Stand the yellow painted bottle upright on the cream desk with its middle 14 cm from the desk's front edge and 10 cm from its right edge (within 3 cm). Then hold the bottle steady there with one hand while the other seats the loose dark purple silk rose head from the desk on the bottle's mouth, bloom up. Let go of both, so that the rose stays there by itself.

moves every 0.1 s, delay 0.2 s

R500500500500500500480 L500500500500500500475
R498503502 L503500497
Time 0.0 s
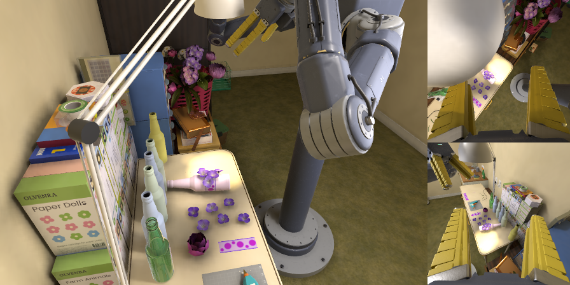C537 R500548505469530410406500533110e506595613 L521557437453578541562497578110e553569349

R496507505 L507501492500499499500
R493512509499501500500 L511503484501499498500
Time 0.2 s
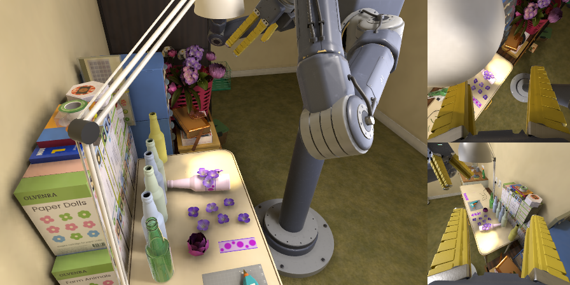C537 R500548505469530410406500533110e506596613 L521557437453578541562497578110e553569349

R489519511499501501500 L513506476501498498500
R487528512499501501500 L510512468501497497500
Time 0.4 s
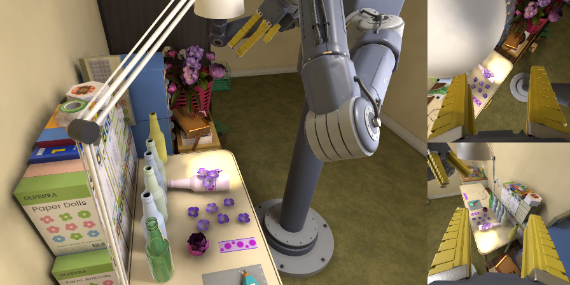C537 R499550506469530410406500533100e507597614 L523558434453579540562496579108e555569347

R486535512498502501500 L506519462501496497500e554520479
R487541508498503500500 L501526459501496497500e559522481
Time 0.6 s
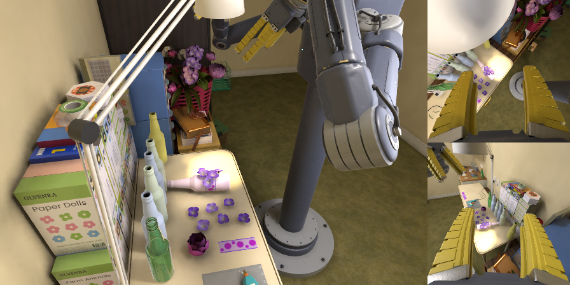C537 R496555509468529410406500534090e512602617 L526559428454579540560494580086e562571344

R489544503499503500500 L497530460501496497500e565513482
R491545498500503500500 L494533462500495497500e572495482
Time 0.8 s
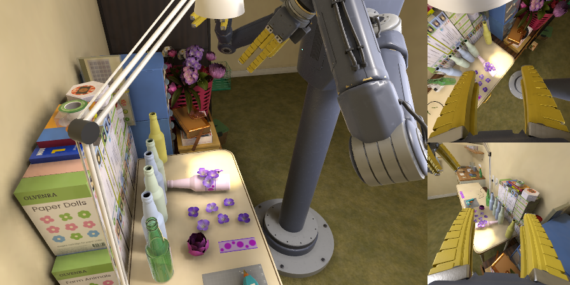C537 R493563511466527410406500535090e519609620 L527564420455579540558492581086e573575339

R493546493500504501500 L493535463500495498500e575477484
R495546489500504500500 L492537465500495498500e572460488
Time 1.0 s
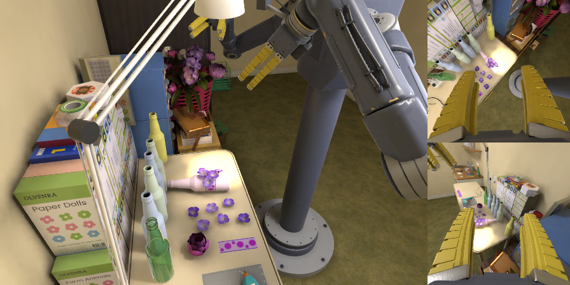C537 R491572511465527410407500537090e526617622 L526571411455580540556490583086e587579335

R496546486500504500500 L491539467499494499500e562446494
R495546484500504500500 L490541469499494500500
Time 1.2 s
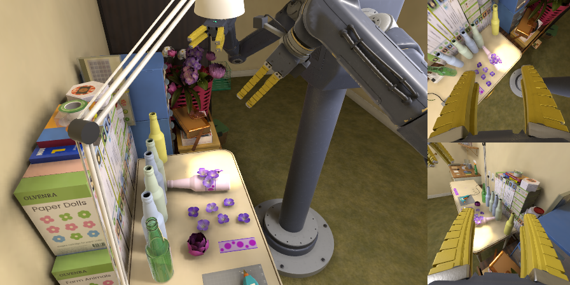C537 R490582509462526411408500539090e532624622 L524579404456581539553489584086e603575332

R495545482501504499500 L490542470500494500500
R494544481501504499500 L489543472500493500500
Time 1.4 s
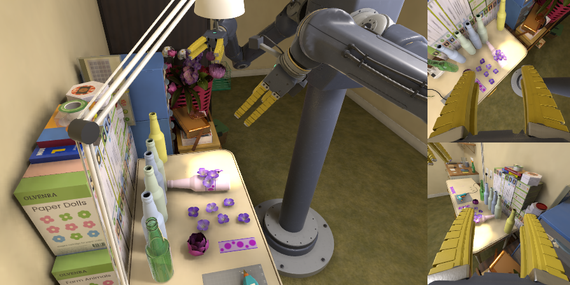C537 R489592506460526412409500542090e537631619 L522587397455582536549489587086e617564330

R493543481501505499500 L489544473499493500500
R492543481501505499500 L489545475499493500500
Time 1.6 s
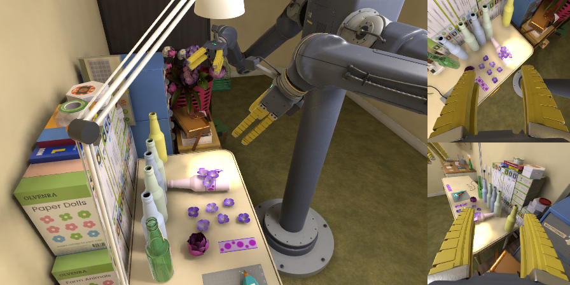C537 R487602502458527413410501544090e542637616 L520597390454582534545488588086e623555330

R490543480502505499500 L488545475499493501500
R487543481502505499500 L487546477498493501500
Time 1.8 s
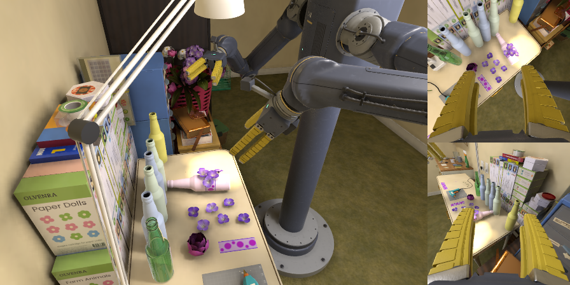C537 R486611498455527415412501547090e547643611 L518606385453582532541489591086e624552331

R485542482502505499500 L487546478498492501500
R482542483502505499500 L485547480498492502500
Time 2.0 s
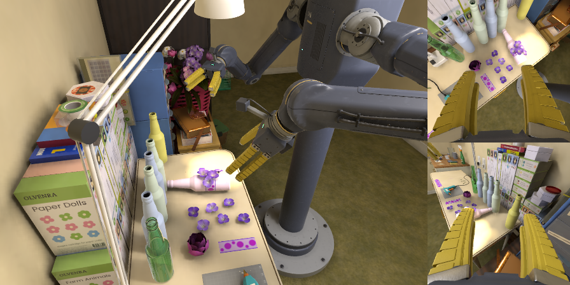C537 R483621494452529417413501550090e550648606 L515616379451582529537489592086e624554330

R480540484502505499500 L485547480498492502500
R477540486502505498500 L484547481498491502500
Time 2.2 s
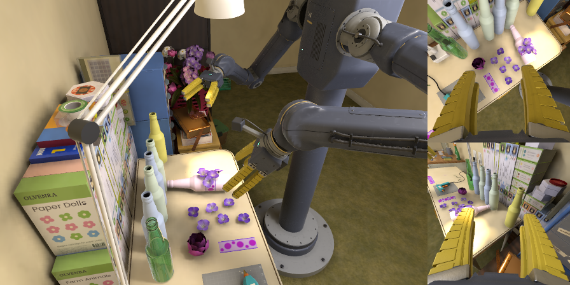C537 R480630490450530419415501553090e553652601 L512626375449582525531491594086e622559330

R473538488502506498500 L483547483498490503500
R471536491503506499500 L482547485497489503500
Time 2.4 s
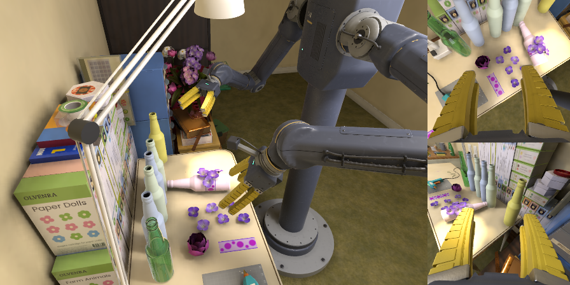C537 R475639486447532421417501556090e555655596 L509636370447582521526492596086e621566330

R471533493503505499500 L481545486497488504500
R473529496502504499500 L481540488497488504500
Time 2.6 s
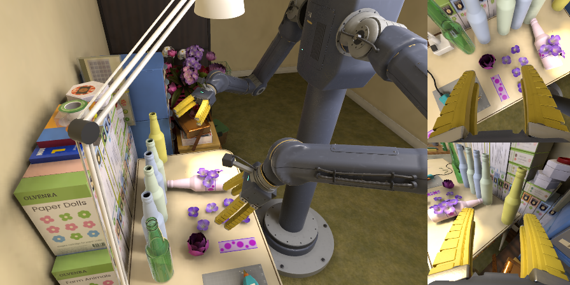C537 R469647484445533424419501559090e556657590 L506646367444581516520494598086e619574331

R476523497502504499500 L483533491497489504500
R481517499 L487524495497491504500
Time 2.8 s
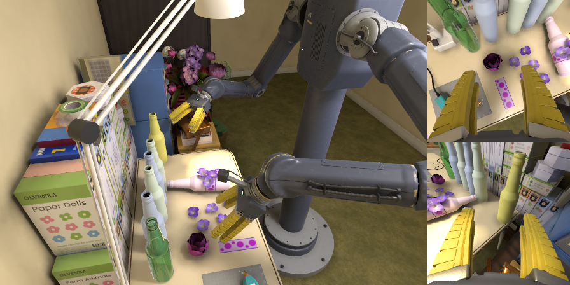C537 R463654482442535426421500562090e555658586 L502655364440580510511496599086e617584333

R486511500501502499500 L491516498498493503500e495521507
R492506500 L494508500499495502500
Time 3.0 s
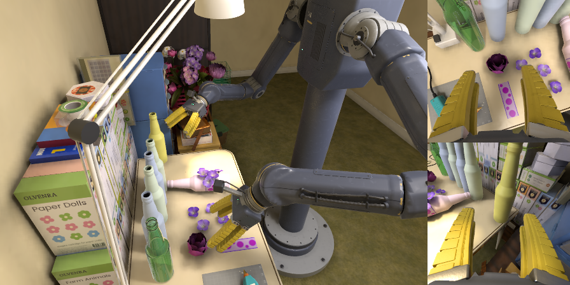C537 R458659482441537428423500563090e554658583 L498661362438578504504498600086e616592335

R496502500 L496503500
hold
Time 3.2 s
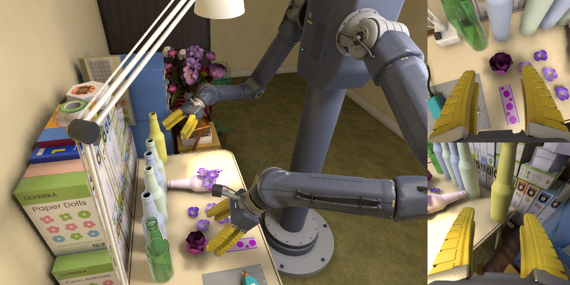C537 R456661482441537429423500564090e553658582 L497664361436577500500500600086e615597337

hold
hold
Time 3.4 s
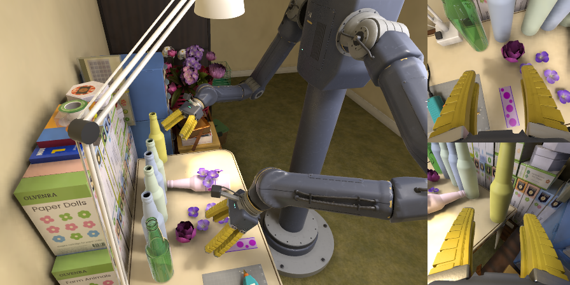C537 R455661482440537429423500564090e552658581 L496665361436577499499500600086e614598337

L495499506
L489498511
L483498516
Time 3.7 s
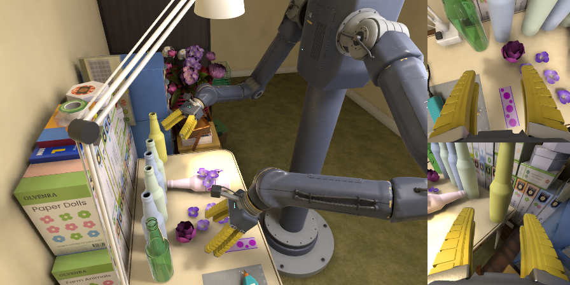C537 R455661482440537429423500564090e552658581 L496665361436577499499500600086e614598337

L480497518
L482498516
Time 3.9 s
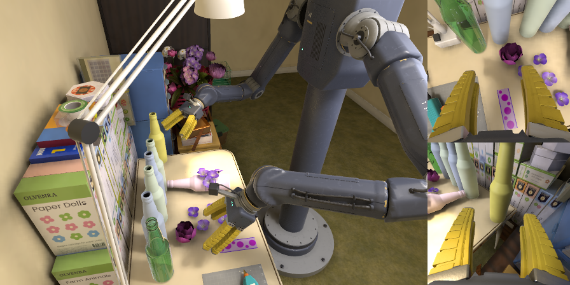C537 R455661482440537429423500564090e552658581 L494664364436577499499500600086e612601338

L488498511
L494499506
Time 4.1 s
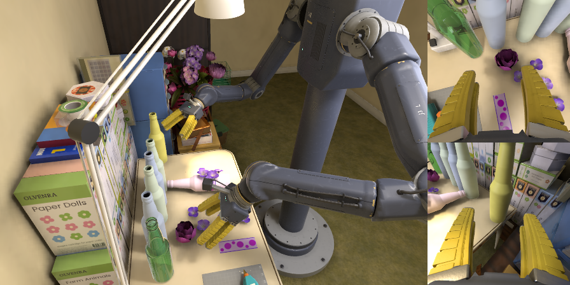C537 R455661482440537429424500564090e552658581 L490664367436577499499500600086e608604340

hold
hold
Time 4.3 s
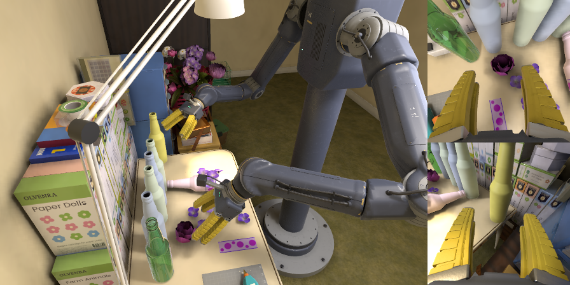C537 R455661482440537429424500564090e552658581 L487663370436577499499500600086e605607341

hold
R496502495499500501500 L496504501
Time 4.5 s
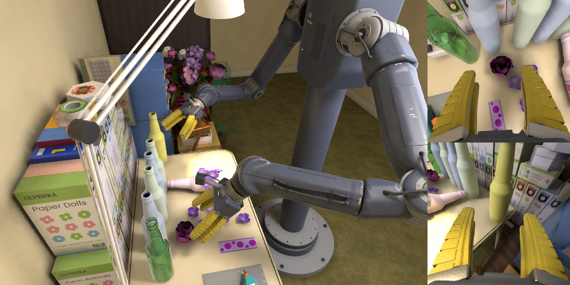C537 R455661482440537429423500564090e552658581 L486663371436577499499500600086e605607342

R491504489498501502500 L492509502
R485507483497501503500 L488514503
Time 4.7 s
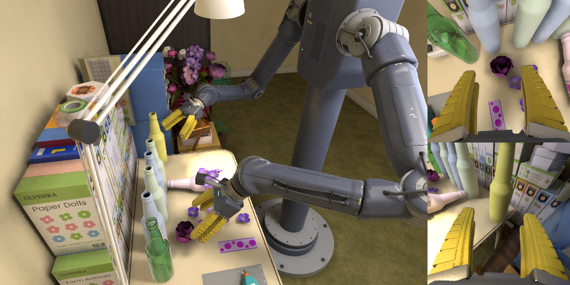C537 R455661482440537429423500564090e552658581 L486663371436577499499500600086e605607342

R482508479496500504500 L486516503
R480508477496500503500 L485517504
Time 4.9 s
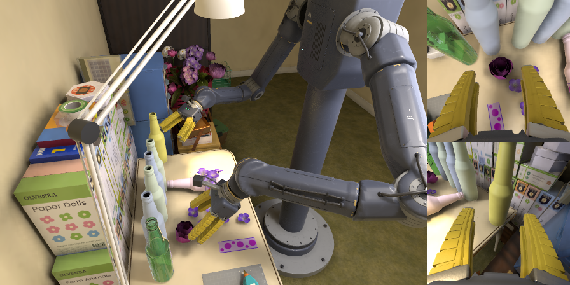C537 R453662479439535429424500565090e552658578 L484666371436577499499500600086e603609343

R481507477497500502500 L485517504
R482506479498500502500 L485517504
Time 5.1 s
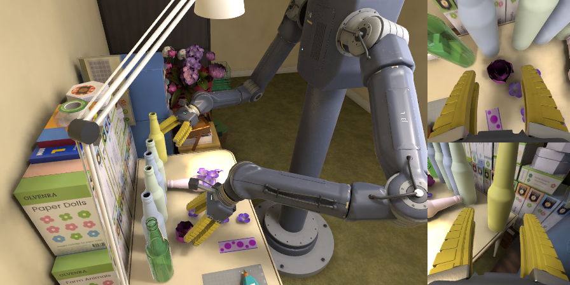C537 R448664474439531427424500565090e550658574 L481669372436577499499500600086e601612345

R483505481 L486517504
R487503484 L489513503
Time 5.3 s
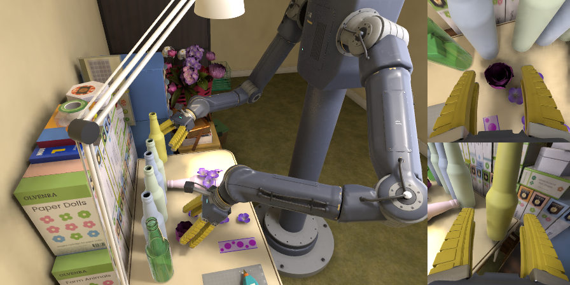C537 R444665469438528427424500565090e547657569 L478673373436577500499500600086e598616347

R491502489 L492509501
R495501495 L496504501
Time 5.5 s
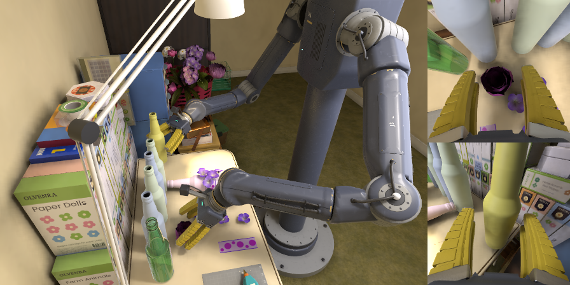C537 R441666465438528426424500564090e544656565 L475677374436577500499500600086e595619350

hold
L500500500
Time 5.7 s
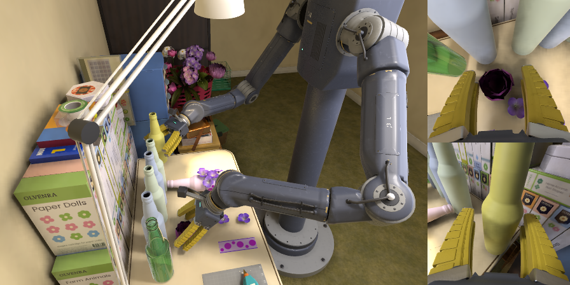C537 R439667463438528427424500565090e542655563 L473679374436577500499500600086e594620351

hold
R500500500500500500462 L500500500500500500463
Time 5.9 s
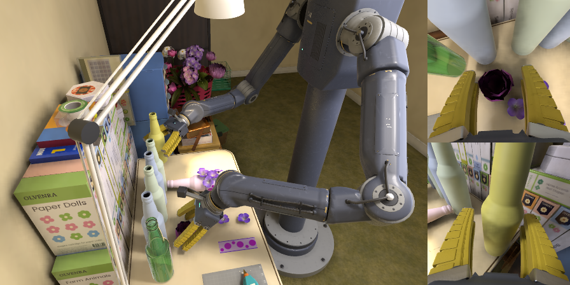C537 R439667463438528427424500565090e541655562 L473679374436577499499500600086e593621351

hold
hold
hold
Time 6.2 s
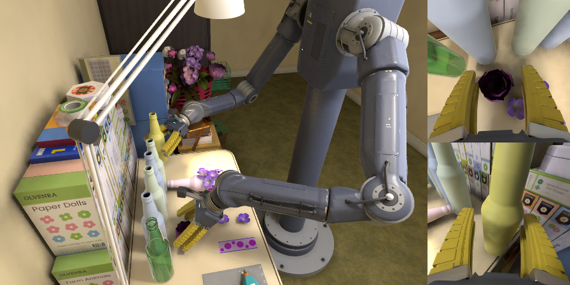C537 R439667463438528427424500565090e541655562 L473679374436577499499500600086e593621351

hold
hold
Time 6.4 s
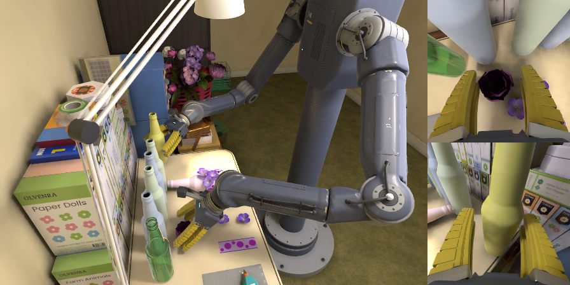C537 R439667463438528427424500565089e541655562 L473679374436577499499500600078e593621351

hold
hold
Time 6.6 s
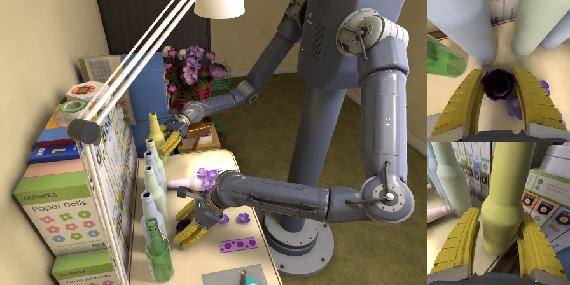C537 R439667463438528427424500565067e541655562 L473678374436577499499500600059e593621351

hold
hold
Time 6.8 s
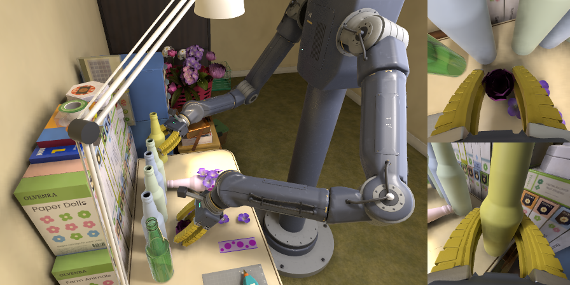C537 R439667463438528427424500565055e541655562 L473678374436577499499500600054e593621351

R501499500500500500492 L500499500
R502494500 L500493500500500500496
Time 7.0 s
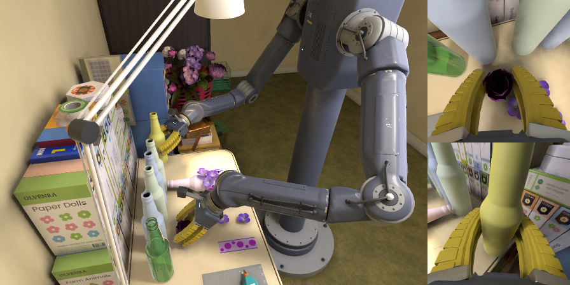C537 R439667463438528427424500565054e541655562 L473679374436577499499500600052e593621351

R504487499 L501484501
R511481497500499500500 L504475504500504499500
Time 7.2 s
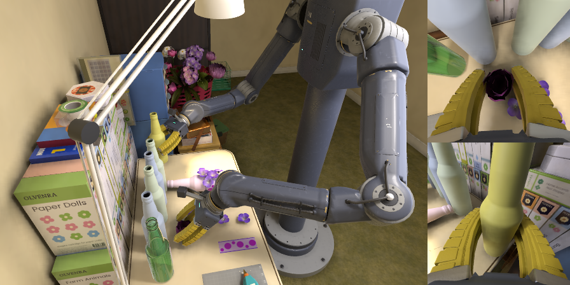C537 R439667463438528427424500565054e541655562 L473678374436577499499500600052e593621351

R519479496500498500500 L507468509501508498500
R528485494500496500500 L512462517502510497500
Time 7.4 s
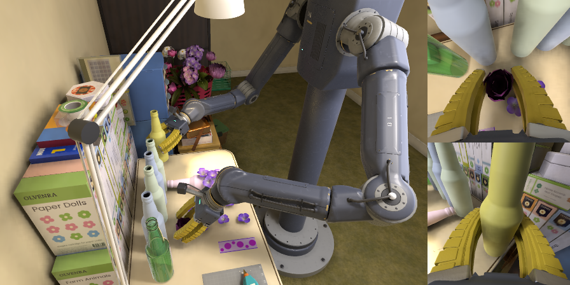C537 R441663462438528427424500564054e542655562 L474674374436577500499500600051e594619350

R534493492500495500500 L516459525502511496500
R538498492499494500500e514506512 L519460530502512496500
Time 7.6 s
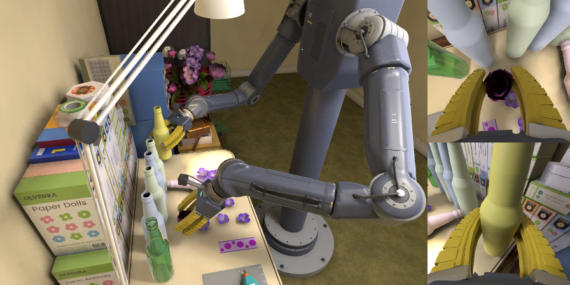C537 R445659461439528426422500563054e544656562 L475666377437578504506499600050e594615347

R539499491499494500500 L519461534502512497500
R538500492500494500500 L519463537502511498500
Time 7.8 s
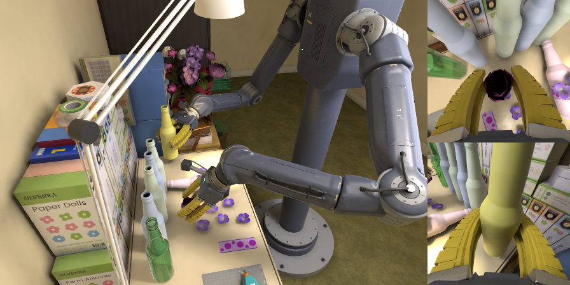C537 R453658460442528423420500560054e547658564 L479657382440579510514498599050e594609344

R539500491500494500500 L520465539502510498500
R538499492500493500500 L519467541502510498500
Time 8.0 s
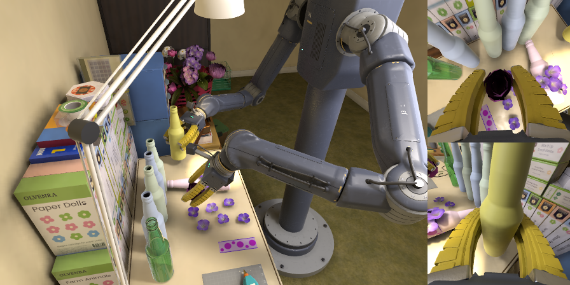C537 R462658458446528421418500557054e551660566 L483649390442580516522497597050e594604342

R538500492500493500500 L518468543501510499500
R535503492500494500500 L518470544501510500500
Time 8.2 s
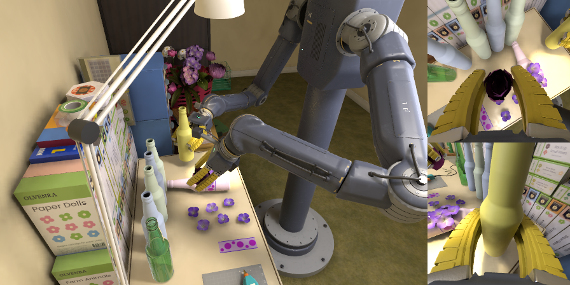C537 R470658456449528418415500553054e555661567 L487642398444580520529496596050e594601341

R530507493500495500500 L517471545501510500500
R518512496 L516473547501509500500
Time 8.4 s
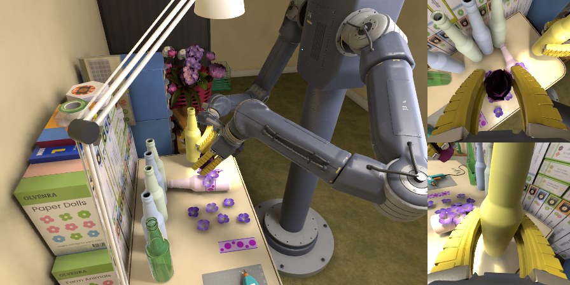C537 R478658455453528416413500549054e558662569 L491635407446580524535496593050e591600340

R508516499 L514474548501509501500
R503515499 L512476548501510502500
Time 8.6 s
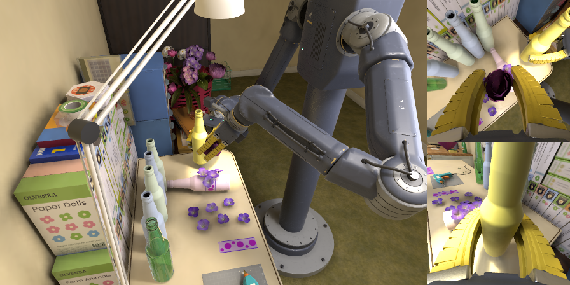C537 R484660453455528415411500546054e561663570 L495629417447580528542496591050e588599341

R501513500 L509478548500510503500
R500510500 L505483543500509503500
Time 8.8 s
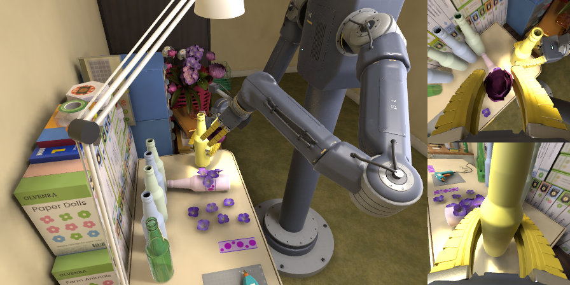C537 R485664453456528415411500546054e563664571 L498623427448579532548496588050e582600343

R500508501 L502488536500508503500
R500504500 L500493525500506502500
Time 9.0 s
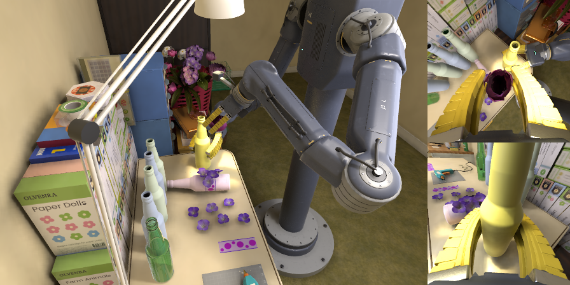C537 R485666453456528415411500546054e563664571 L500619437448578535554498584050e575601346

L499496516500504501500
L498498508500502501500
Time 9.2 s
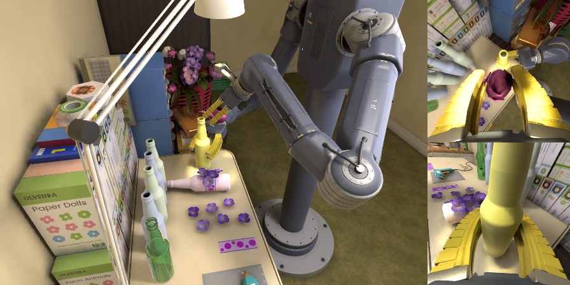C537 R485667453456527415411500546054e563664571 L500616444449577538558499581050e568602349

L499499504
L499500501
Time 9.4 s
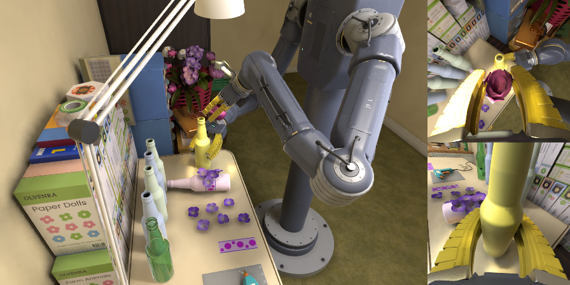C537 R485667453456527415411500546054e563664571 L500616447449577539560499580050e565602351

hold
hold
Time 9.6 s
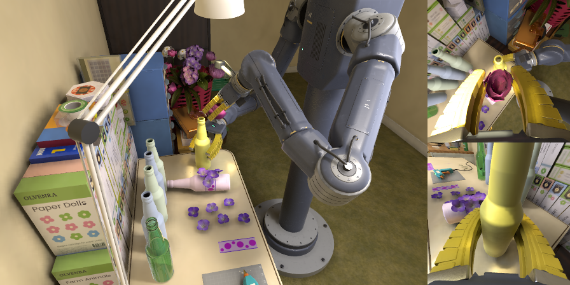C537 R485667453456527415411500546054e563664571 L499616447449577539560500580050e564602352

hold
L495501504
L489501509
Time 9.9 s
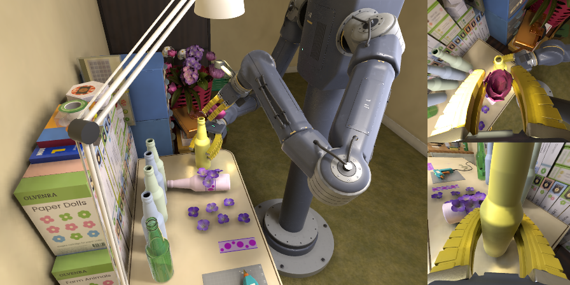C537 R485667453456527415411500546054e563664571 L499616447449577539560500580050e564602352

L484502514
L480502517
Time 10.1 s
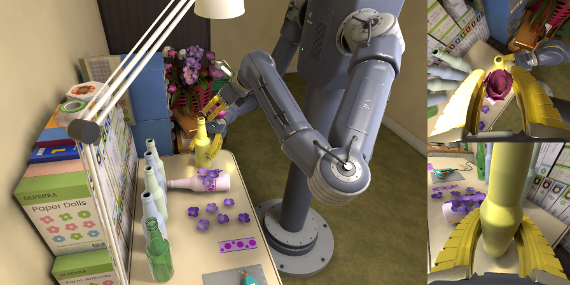C537 R485667453456527415411500546054e563664571 L499616448449577539560500580050e563603353

L479502518
L480503517
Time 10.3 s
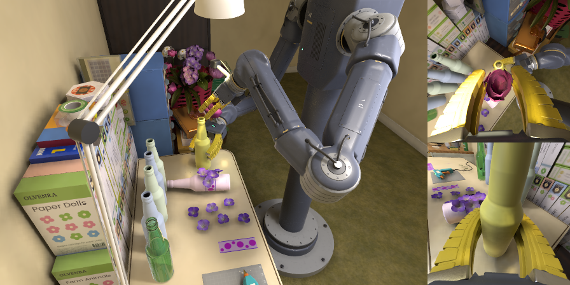C537 R485667453456527415411500546054e563664571 L495616451449577539560500580050e559604355

L484506513
L489511509
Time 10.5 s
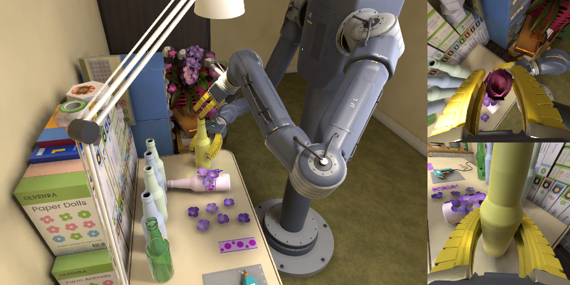C537 R485667453456527415411500546054e563664571 L491617455449577539560499580050e554605359

L495511504
L498509501
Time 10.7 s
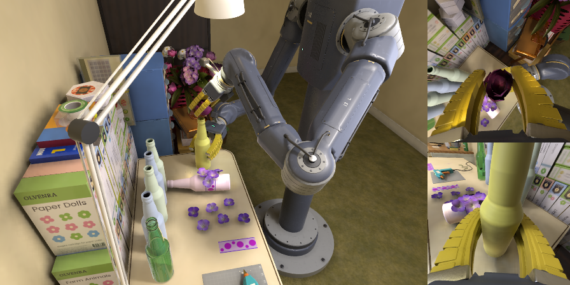C537 R485667453456527415411500546054e563664571 L487618458449577539560500580050e551605363

L499505500
L500502500
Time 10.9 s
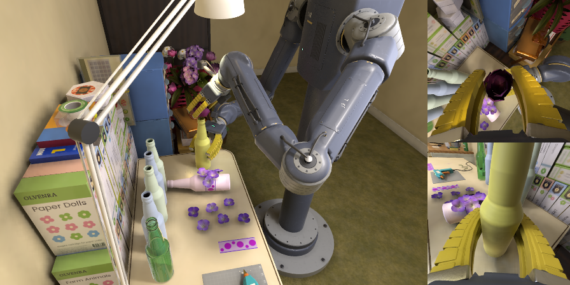C537 R485667453456527415411500546054e563664571 L486620459449577539560500580050e550607364

hold
hold
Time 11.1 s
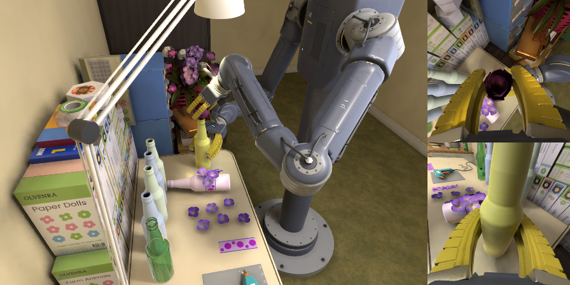C537 R485667453456527415411500546054e563664571 L485622459449577539560500580050e551608364

L500501500500500500535
hold
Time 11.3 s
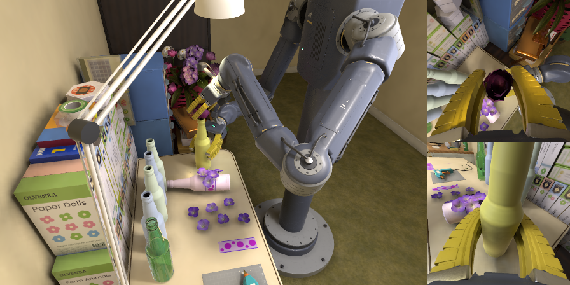C537 R485667453456527415411500546054e563664571 L485622459449577539560500580050e551608364

hold
hold
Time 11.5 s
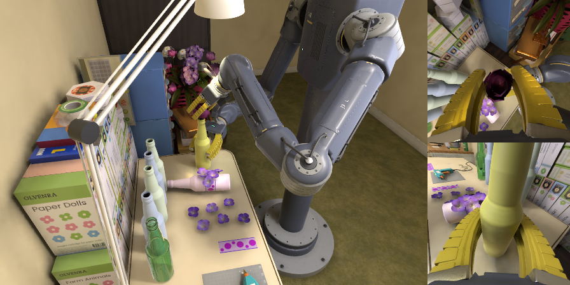C537 R485667453456527415411500546054e563664571 L485622459449577539560500580050e551608364

hold
hold
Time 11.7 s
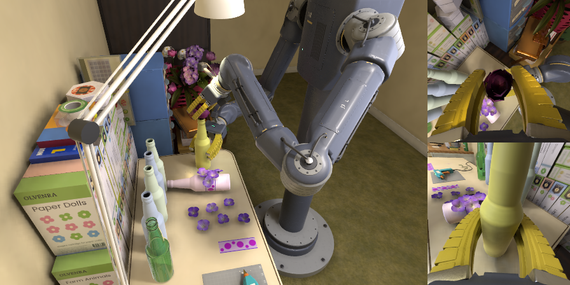C537 R485667453456527415411500546054e563664571 L485622459449577539560500580050e551608364

hold
hold
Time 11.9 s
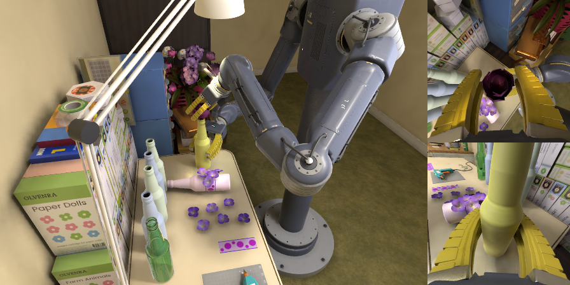C537 R485667453456527415411500546054e563664571 L486622459449577539560500580071e551608364

hold
hold
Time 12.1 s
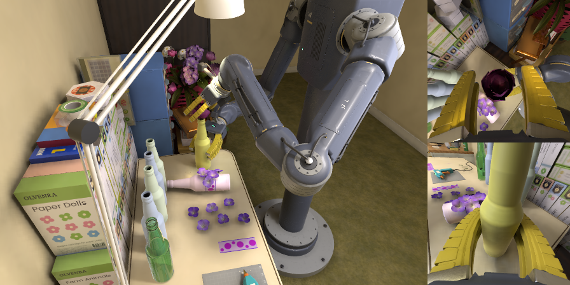C537 R485667453456527415411500546054e563664571 L486622459449577539560500580086e551608364

R500505501500500500532
hold
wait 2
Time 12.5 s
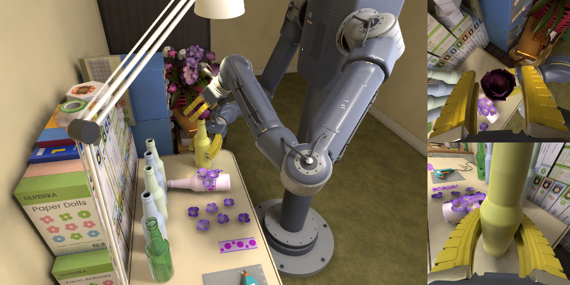C537 R485667453456527415411500546054e563664571 L486622459449577539560500580086e551608364

hold
R500500500
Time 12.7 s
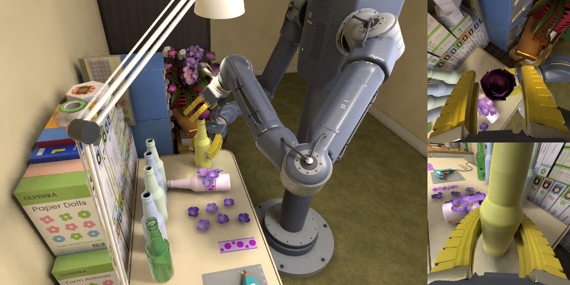C537 R485667453456527415411500546054e563664571 L486622459449577539560500580086e551608364

hold
hold
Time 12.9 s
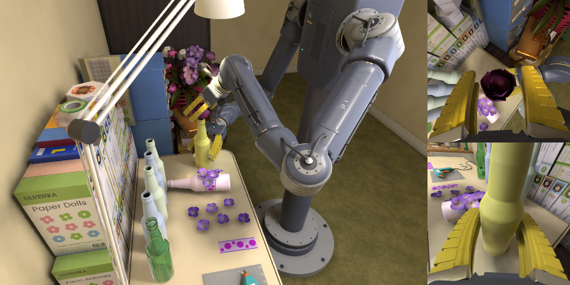C537 R485668453456527415411500546078e564664571 L485622459449577539560500580086e551608364

R501499503 L502499498
R504498508 L506497495
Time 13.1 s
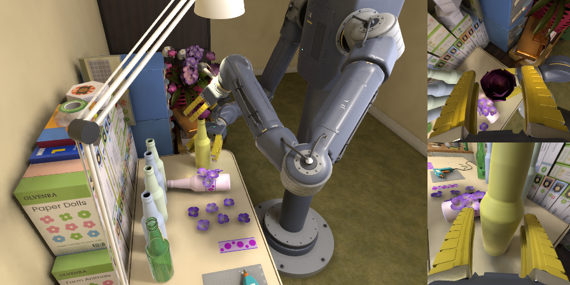C537 R485668453456527415411500546091e564664571 L485622459449577539560500580086e551608364

R508497514 L512495491
R511496520e507498522 L517493486500501500500
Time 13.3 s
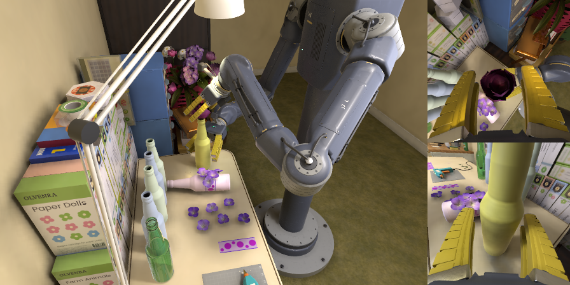C537 R485668453456527415411500546091e564664572 L486622459449577539560500580086e551608364

R513495524 L520492481500503500500
R514495527501500499500 L522491477500504500500
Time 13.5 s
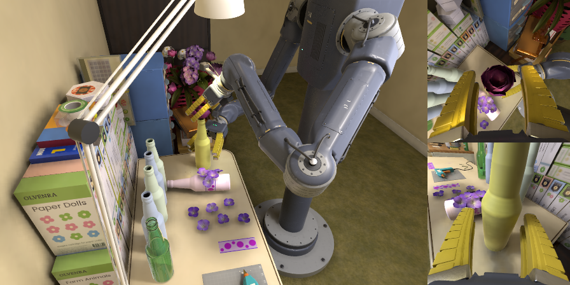C537 R487667456456527415411500546091e565664574 L488621457449577539560500580086e553607362

R515493530502500498500 L522492474500506500500
R516492532504500498500 L521493471500509500500
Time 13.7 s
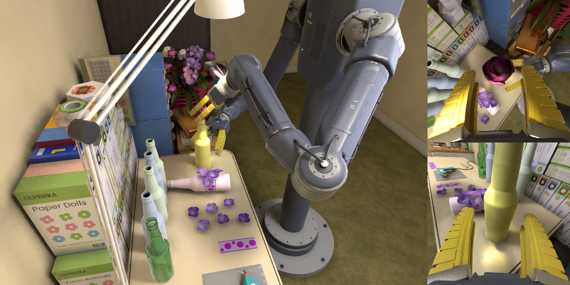C537 R490666461456527415411500546091e567663580 L492619453449576540562500579086e558605357

R516491530504500498500 L519494470500510500500
R514492526504499498500 L516494473500509500500
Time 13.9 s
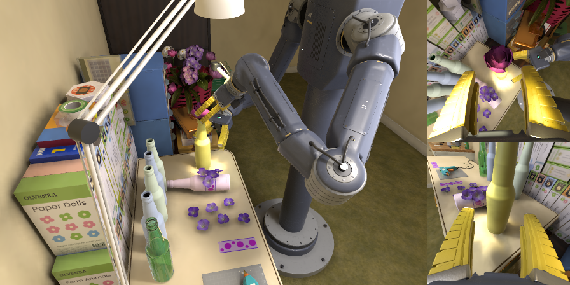C537 R493665468456530415411500546091e570663586 L497617447451576542565500576086e565603352

R511493521504499498500 L513496480500507499500
R507496515503500499500 L509497486500505499500
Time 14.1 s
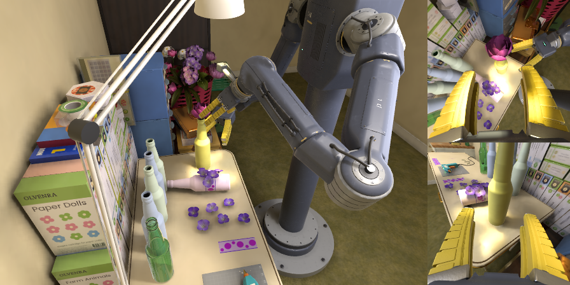C537 R497663475456533416411500546091e573662592 L502616441454576545570500571086e573599346

R504498508 L505499491
R502499503 L501499496500501500500
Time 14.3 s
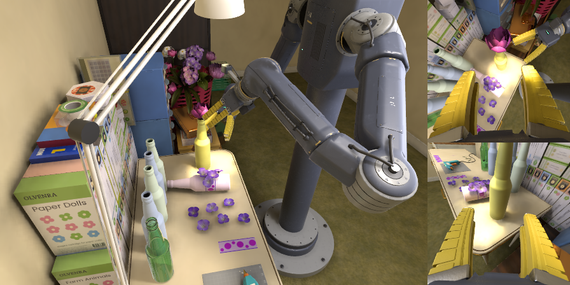C537 R499661480457536417411500546091e573660597 L504615436457576548574500567086e579596342

L500500499
hold
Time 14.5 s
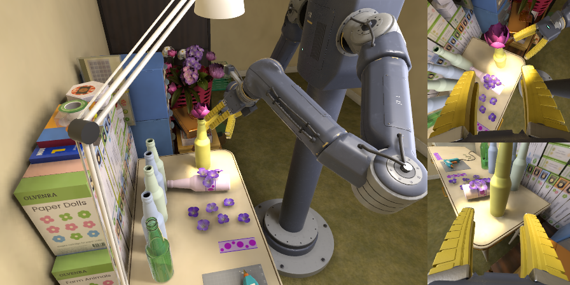C537 R500661482457537418411500546091e574660598 L506614434458577549576500565086e582594341

hold
hold
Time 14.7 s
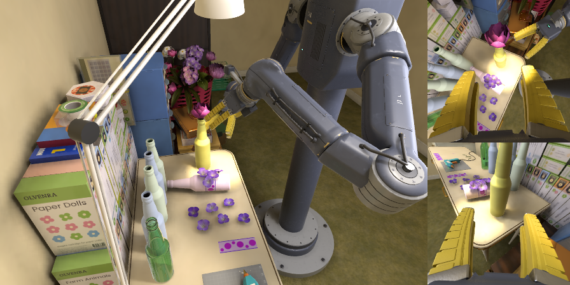C537 R500661482457537418411500546091e574660599 L506614434458577549576500565086e582594341

hold
hold
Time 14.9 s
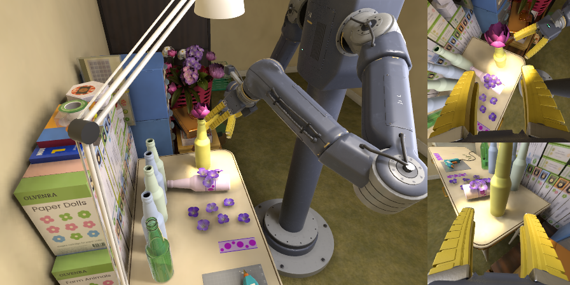C537 R500661482457537418411500546091e574660599 L506614434458577549576500565086e582594341

hold
hold
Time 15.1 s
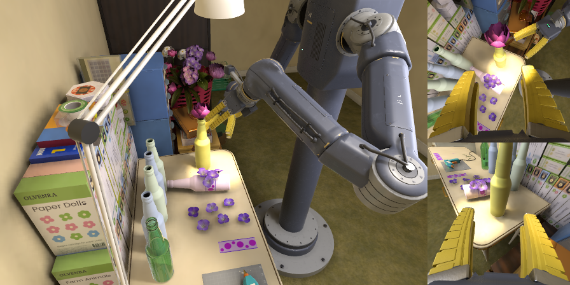C537 R500661482457537418411500546091e574660599 L506614434458577549576500565086e582594341

hold
hold
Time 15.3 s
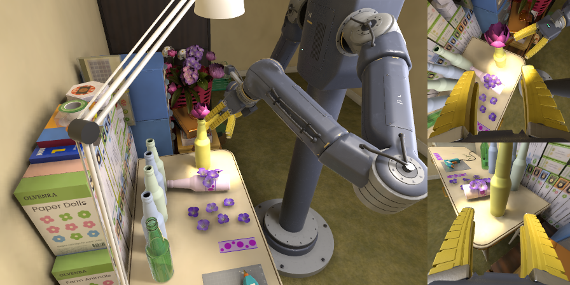C537 R500661482457537418411500546091e574660599 L506614434458577549576500565086e582594341

done
